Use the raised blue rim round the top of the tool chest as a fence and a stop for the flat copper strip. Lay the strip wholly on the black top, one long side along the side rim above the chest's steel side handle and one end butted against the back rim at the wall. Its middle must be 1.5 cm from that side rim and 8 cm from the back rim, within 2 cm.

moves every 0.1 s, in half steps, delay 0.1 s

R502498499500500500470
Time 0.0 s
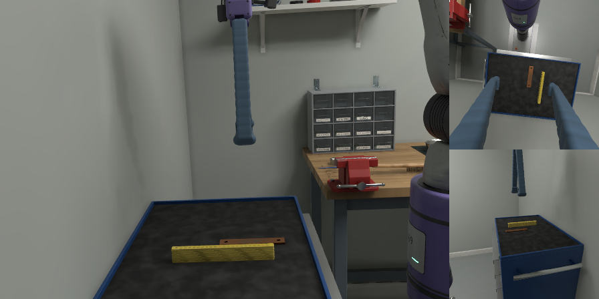C512 R508553528499600500496500400190e610415541

R503508497498514499500
R505522490494536495500
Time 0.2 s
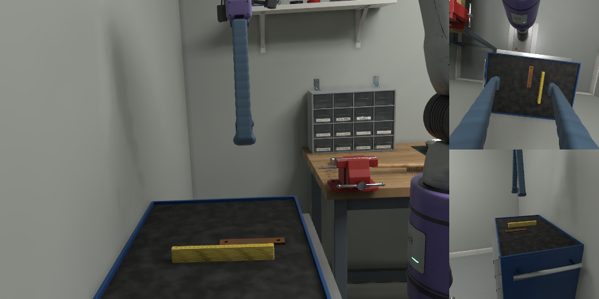C512 R508554527500600499492499400169e610415541

R504532486491548492500
R504536486491552490500
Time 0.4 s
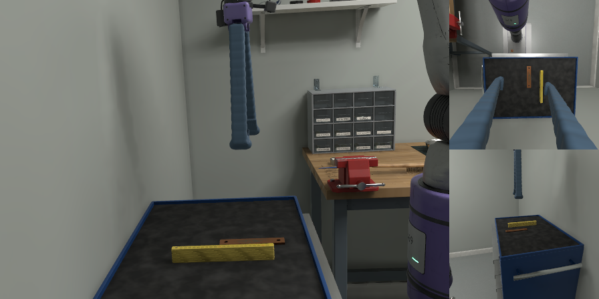C512 R508558526502600496474497403160e607416541

R504536486491552492500
R504534486491552492500
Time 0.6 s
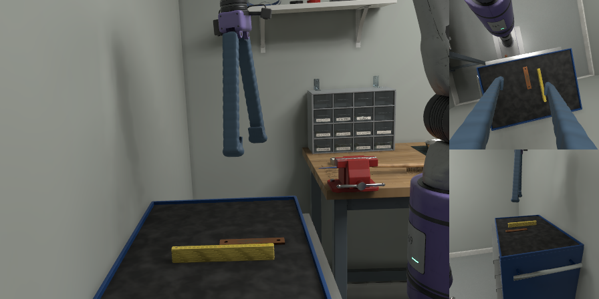C512 R508562524505600492456495411160e604417542

R506534486491552492500
R505536488491552492500
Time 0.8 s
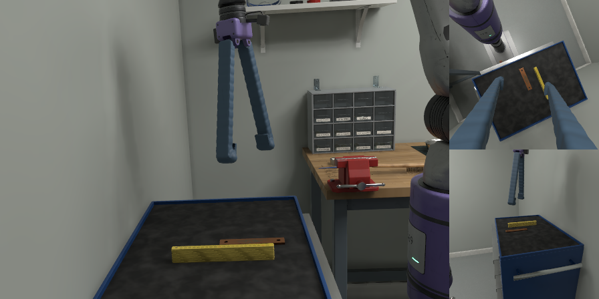C512 R509566523506599488438494422160e601417542

R505536488491552492500
R507534488491552492500
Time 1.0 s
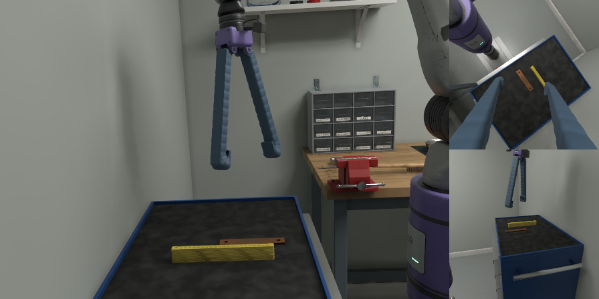C512 R509570521506598483424494436160e599418543

R504538486492550494500
R504540486492546494500
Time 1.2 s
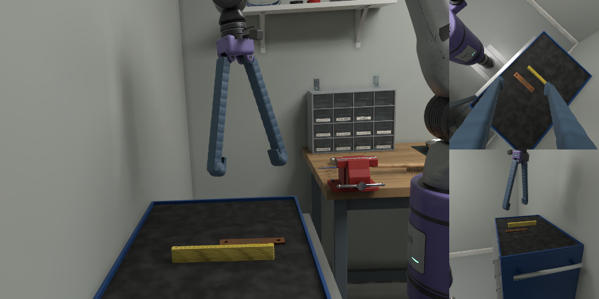C512 R510575520505598479413494452160e598419544

R506550486492546494500
R505564484492548494500
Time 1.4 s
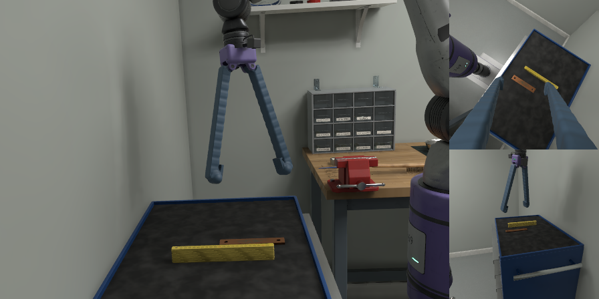C512 R510580518504597475405496468160e596419545

R506566486494546494500
R505558488494540494500
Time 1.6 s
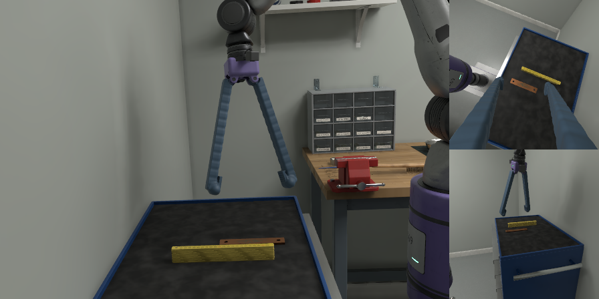C512 R510588517502596472401498486160e593420546

R505542490495530497500
R505526494498520499500
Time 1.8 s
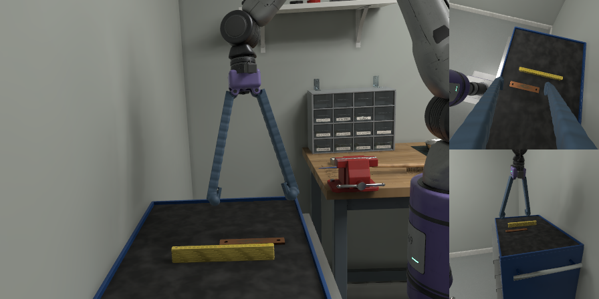C512 R510594516500595470400500498160e591421546

R503512497500512500500
R501506498500504500500
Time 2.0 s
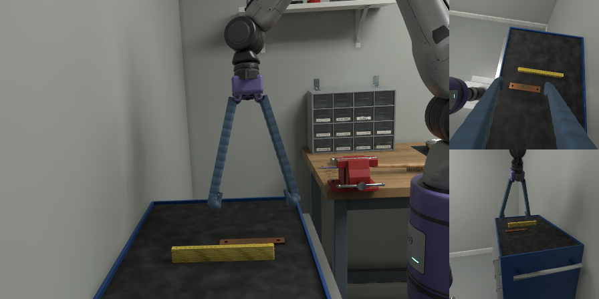C512 R511595515499595469400500503160e591421546

R501500498500502500500
hold
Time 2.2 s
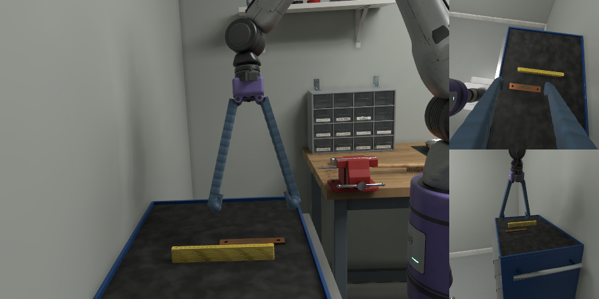C512 R511596515499595469400500504160e591421546

hold
hold
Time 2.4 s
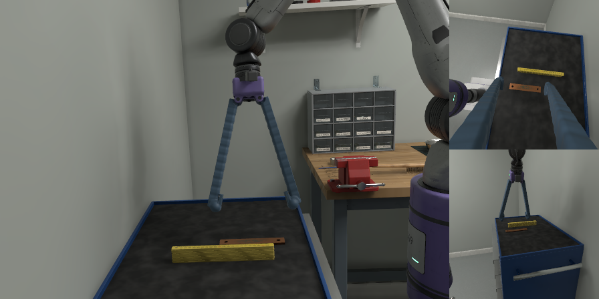C512 R511596515499595469400500504160e591421546

hold
hold
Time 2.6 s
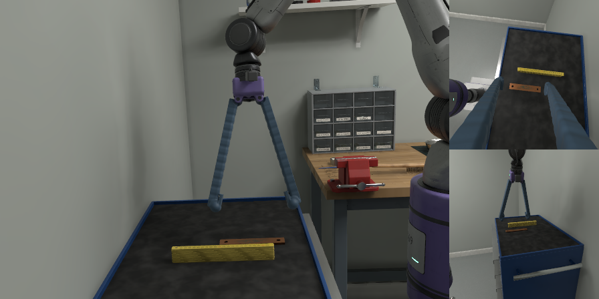C512 R511596515499595469400500504160e591421546

hold
R502496501
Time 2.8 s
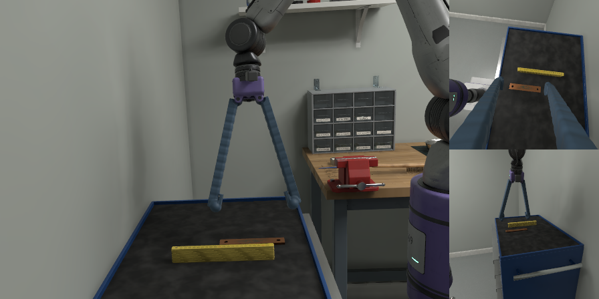C512 R511596515499595469400500504160e591421546

hold
R502496499
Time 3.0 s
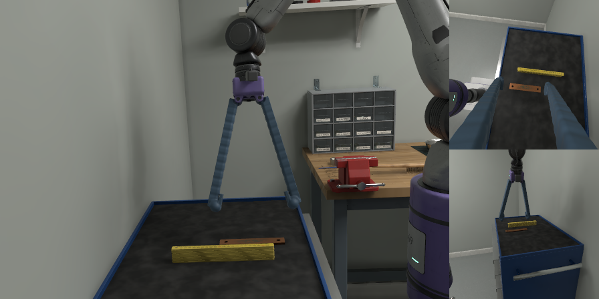C512 R511596515499595469400500504160e591421546

hold
hold
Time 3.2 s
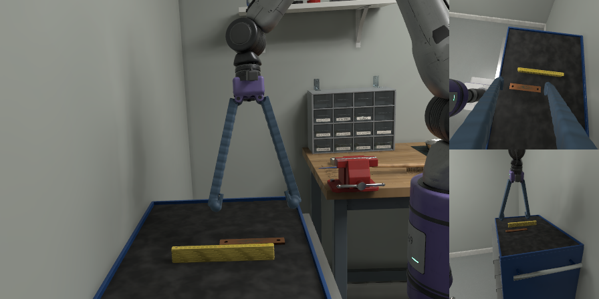C512 R511596515499595469400500504160e591421546

R502520493498500501460
R502544487498500501460
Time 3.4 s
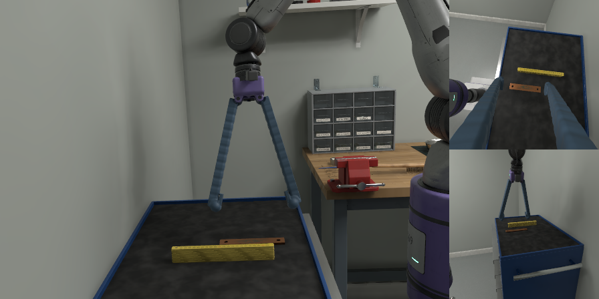C512 R511597515499595469400500504158e590422546

R502560487500500500460
R502560493500500500460
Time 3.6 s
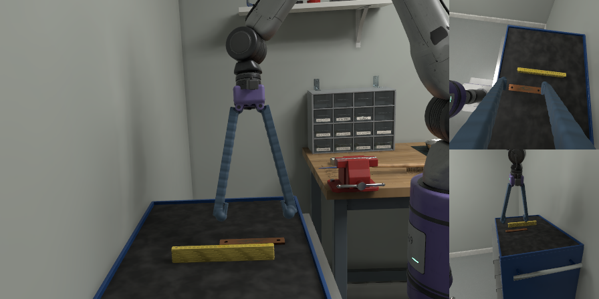C512 R511604513499595469400500504119e585424546

R501550498500500500471
R502538501
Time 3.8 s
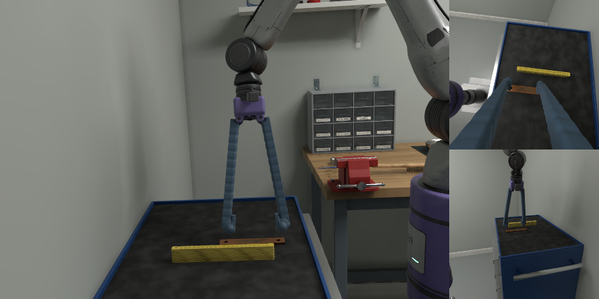C512 R511610513499595469400501504090e580427546

R502526499
R502518501
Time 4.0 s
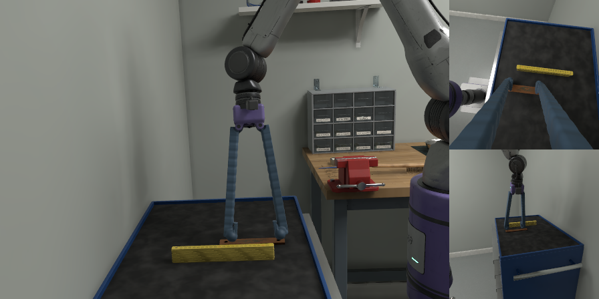C512 R511614513499595469400501504089e578428546

R502512501
R502512499
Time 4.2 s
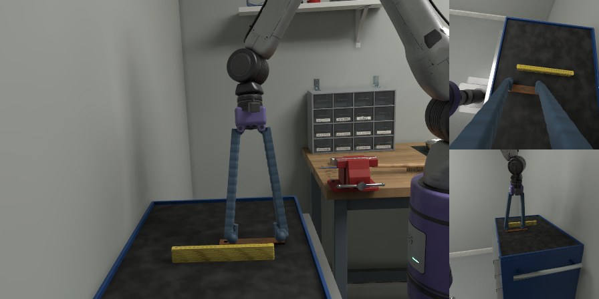C512 R511614513499595469400500503090e578428546

hold
hold
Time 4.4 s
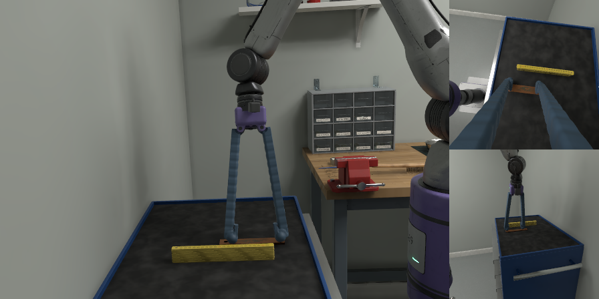C512 R511614513499595469400500503090e578428545

R487516521
R473518542
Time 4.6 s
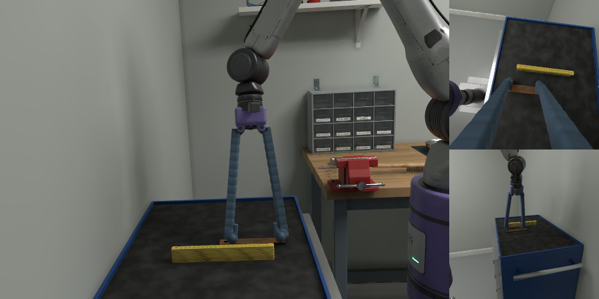C512 R510614514499595469400500504090e578428546

R458520561
R452520569
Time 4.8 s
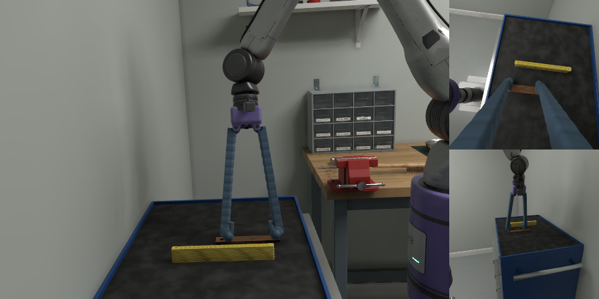C512 R506614520499595469400500503090e575429550

R450520574
R448520577
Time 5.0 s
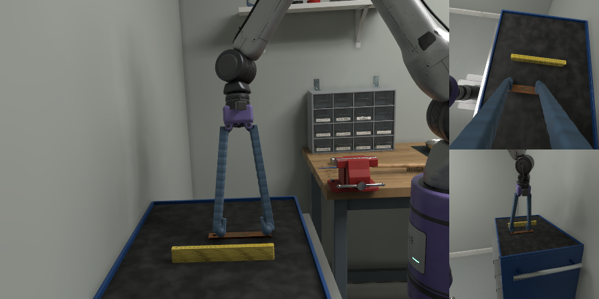C512 R501614528499595468400500503090e572432554

R450520574
R450520574
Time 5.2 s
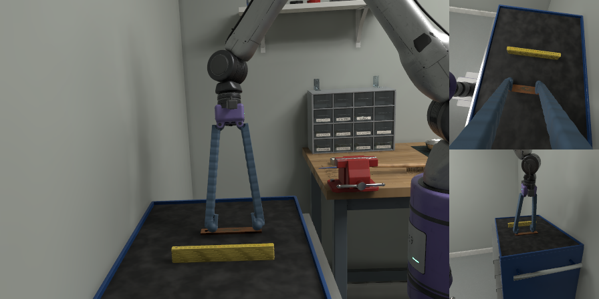C512 R496614536499595468400500503090e569434558

R448520575502500499500
R450520574
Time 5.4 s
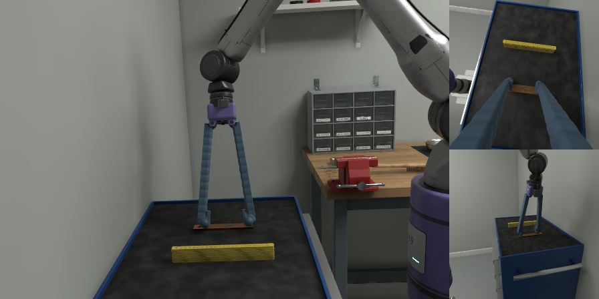C512 R490614544499595468400500503090e566437562

R450522574
R450522576
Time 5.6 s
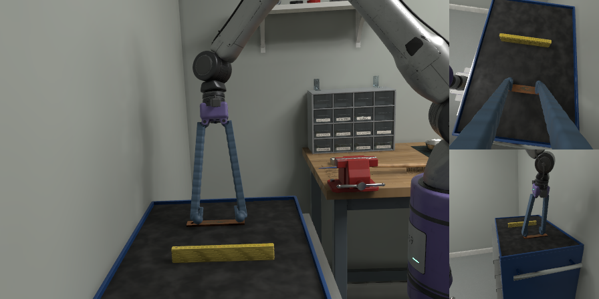C512 R485614551499595468400500503090e563440566

R450522574
R448522575
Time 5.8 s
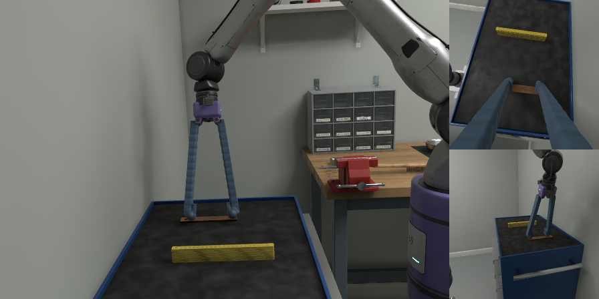C512 R480614559499595468400500502090e560443571

R450522574
R450522576
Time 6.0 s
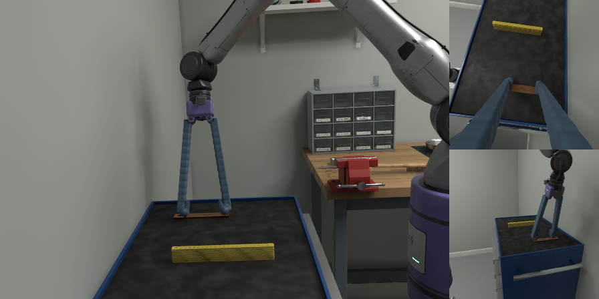C512 R474614567499595468400500502090e556447575

R449522578
R448522577
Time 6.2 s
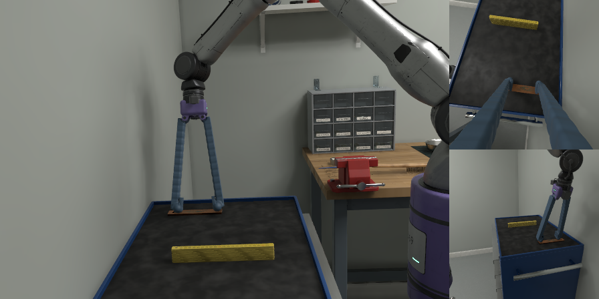C512 R469614575499595468400500502089e553451579

R455522566
R468522552
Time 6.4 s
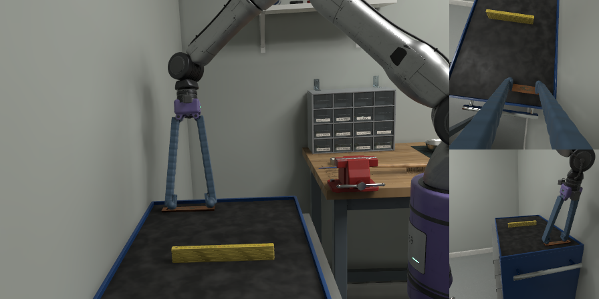C512 R464614582499595468400500502089e550456583

R479520540
R483520534
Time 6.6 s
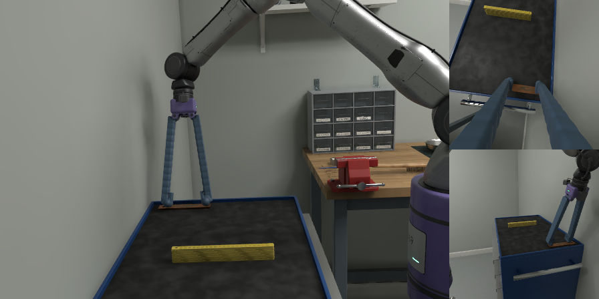C512 R462614586499595469400499502089e549458585

R487518527
R486518521
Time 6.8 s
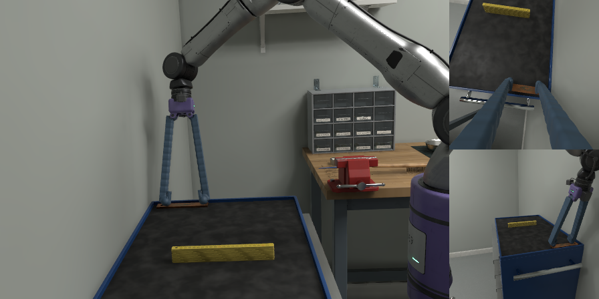C512 R460614589499595469400499503089e548459587

R479516513
R474516504
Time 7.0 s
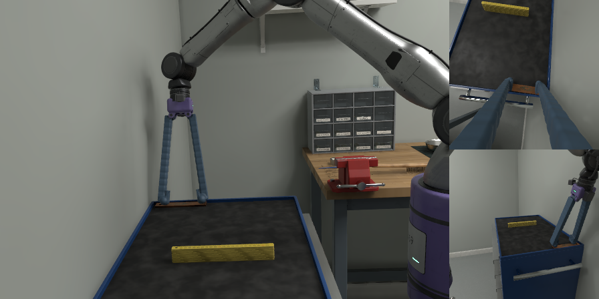C512 R458614591498595469400499503089e547461588

R475518499
R476518497
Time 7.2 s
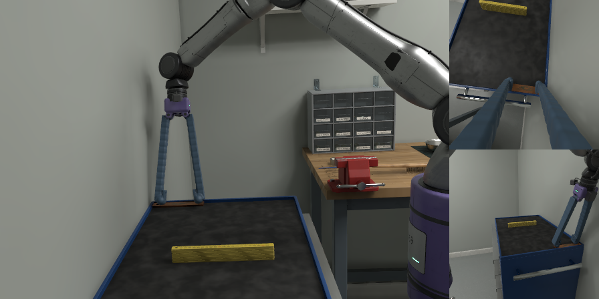C512 R456613591498595469400499503089e546462588

R480518498
R486514496
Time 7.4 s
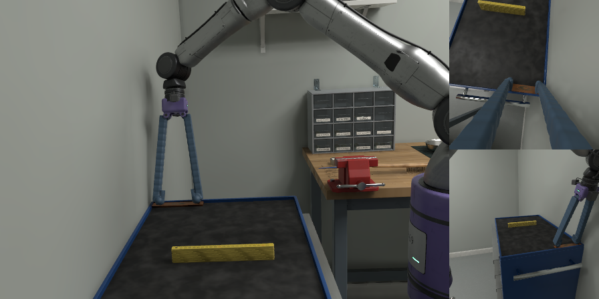C512 R454613591499595470400499503090e545463587

R493494496
R496472499
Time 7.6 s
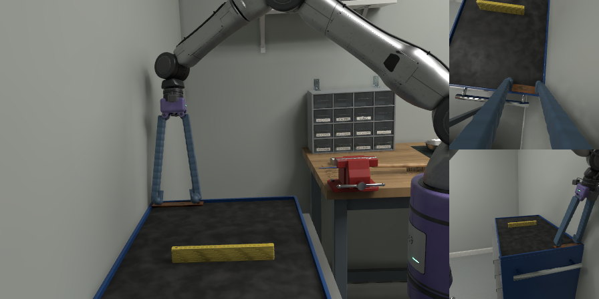C512 R454613591499595470400499503090e545463587

R507452504
R521442513
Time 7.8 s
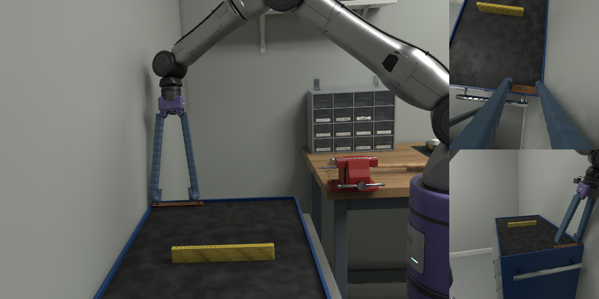C512 R454609591499595469400500503090e546462587

R539450524
R552464534
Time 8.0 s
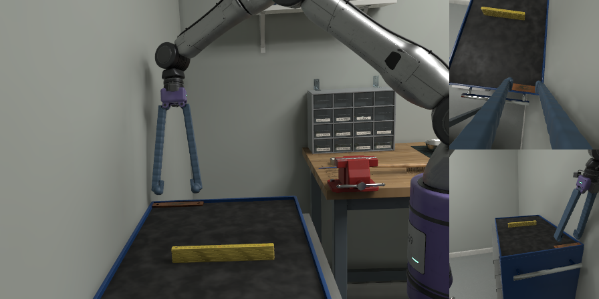C512 R457604593499595469400500503090e550458587

R555470535
R547476531
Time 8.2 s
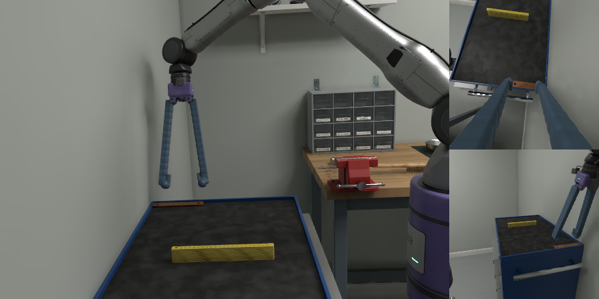C512 R463601597498595469400499503090e554454589

R532484522
R521490513
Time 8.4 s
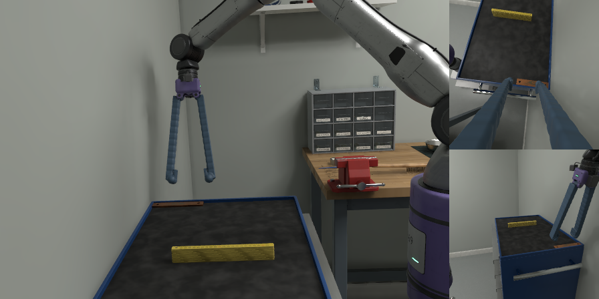C512 R467599600498595469400499503090e557452590

R512494505
R507496502
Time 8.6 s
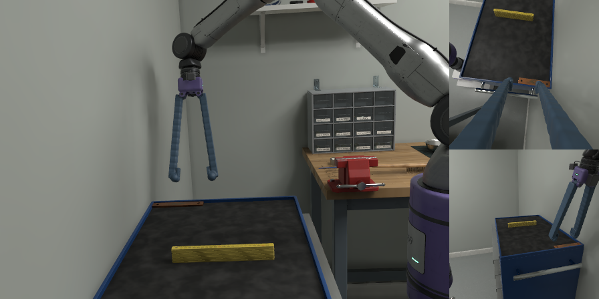C512 R468599600498595469400499503090e557452590

hold
hold
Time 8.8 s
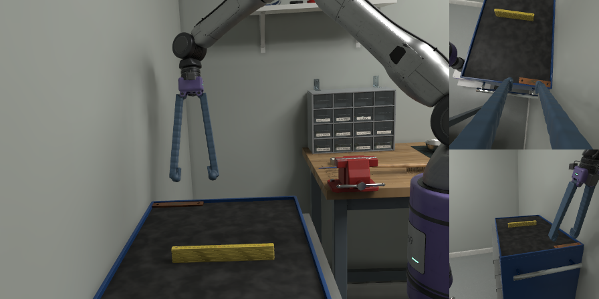C512 R468599601499595469400500503090e557452590

hold
R516486499500500500540
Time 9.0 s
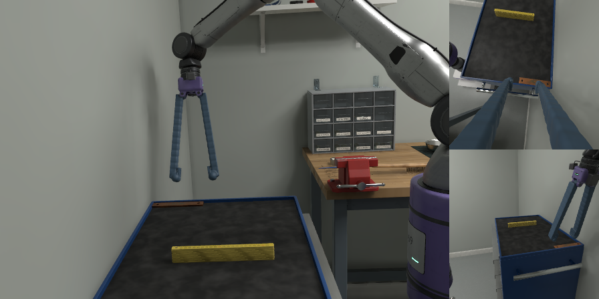C512 R468599601499595469400500503090e557452590

R533474498500500500540
R548462500500500500540
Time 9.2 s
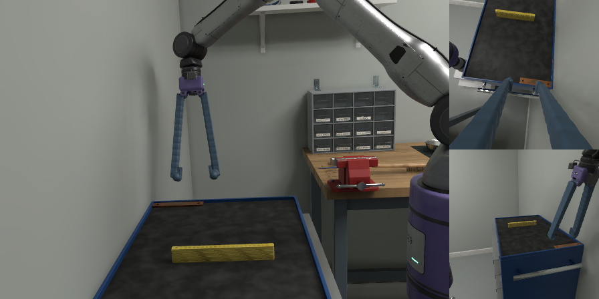C512 R472596600499595469400500503108e560449590

R554458500500500500540
R554460498499500498540
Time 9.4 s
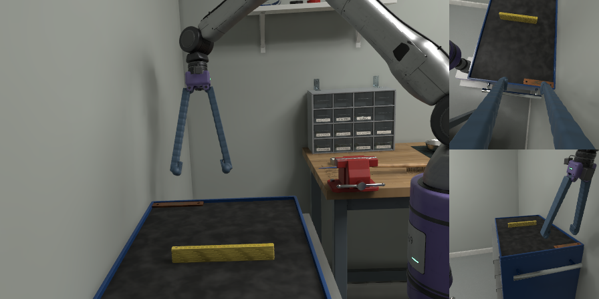C512 R477592601498595469400499503146e565444589

R549462497499498498540
R537472499499498498520
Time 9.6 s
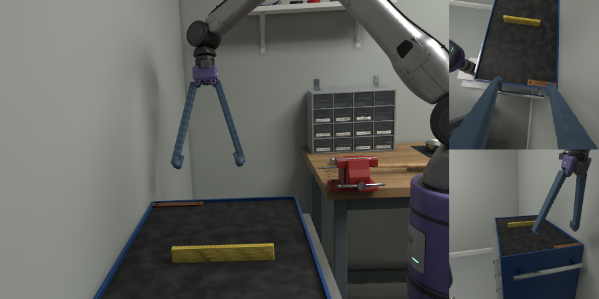C512 R483588600498595469400499503186e570440587

R525480501
R515490500
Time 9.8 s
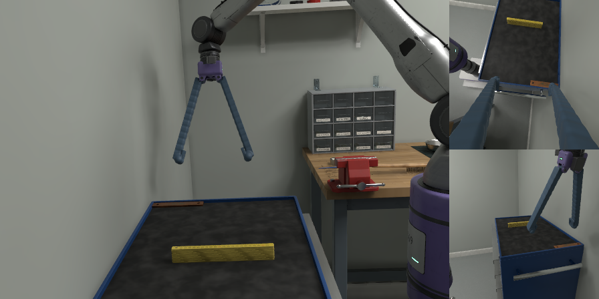C512 R485586600498595469400499503190e572438587

hold
hold
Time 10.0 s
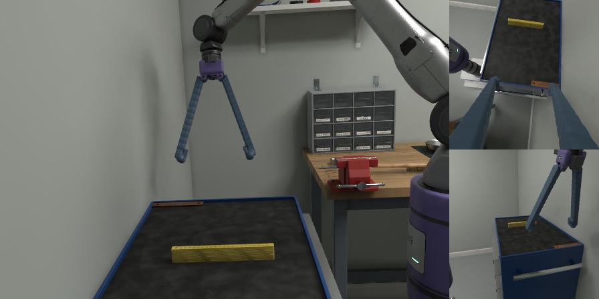C512 R486586600499595469400500503190e573438587

R500496500
hold
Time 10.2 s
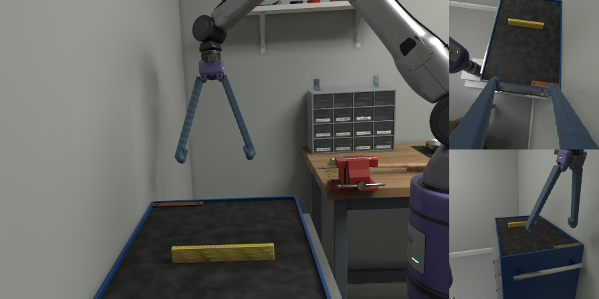C512 R486586600499595469400500503190e572439587

hold
hold
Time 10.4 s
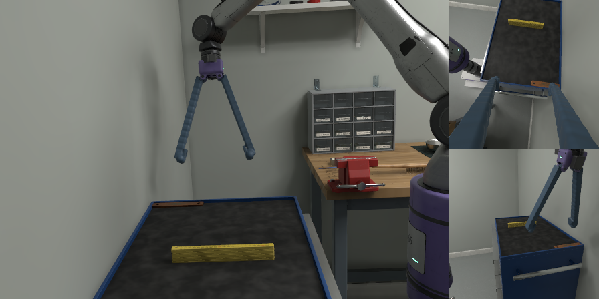C512 R486586600499595469400500503190e572439587

hold
hold
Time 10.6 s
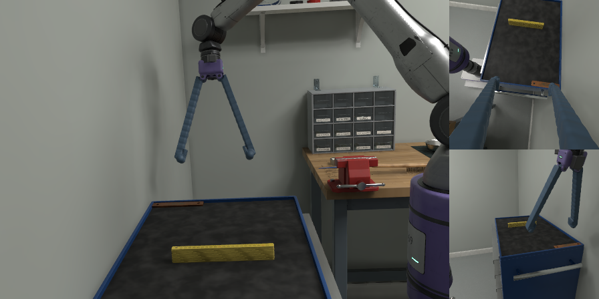C512 R486586600499595469400500503190e572439587

hold
hold
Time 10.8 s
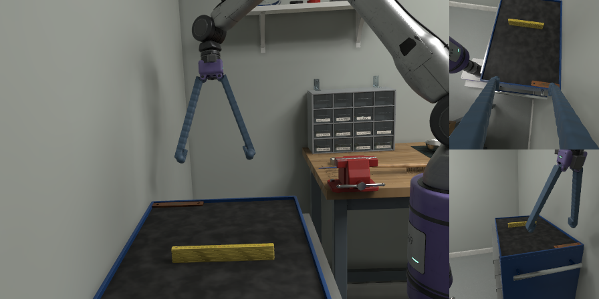C512 R486586600499595469400500503190e572439587

hold
hold
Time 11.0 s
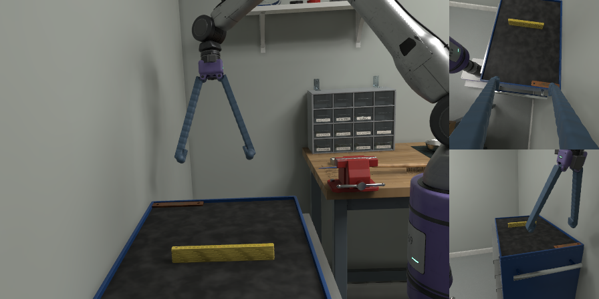C512 R486586600499595469400500503190e572439587

hold
hold
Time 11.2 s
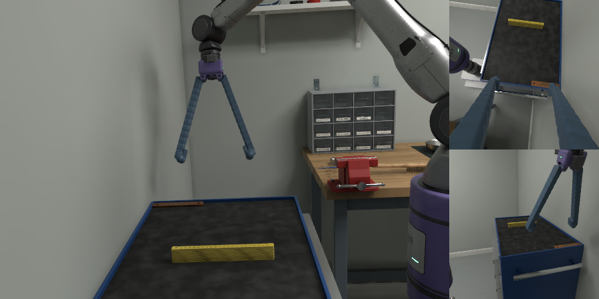C512 R486586600499595469400500503190e572439587

hold
hold
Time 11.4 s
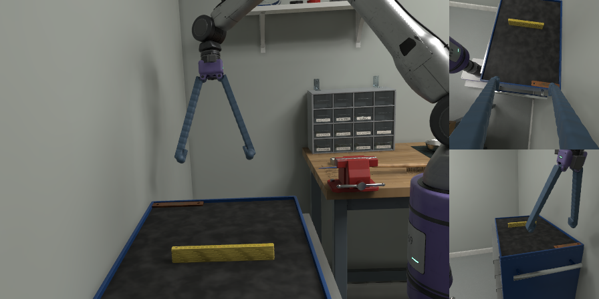C512 R486586600499595469400500503190e572439587

hold
hold
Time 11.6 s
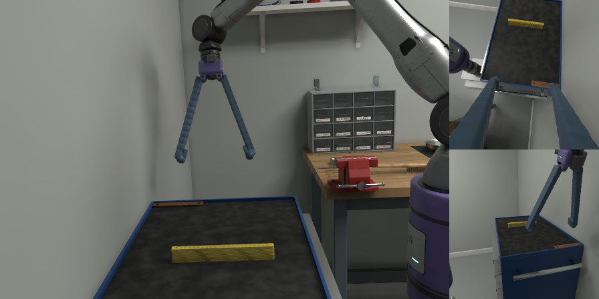C512 R486586600499595469400500503190e572439587

done
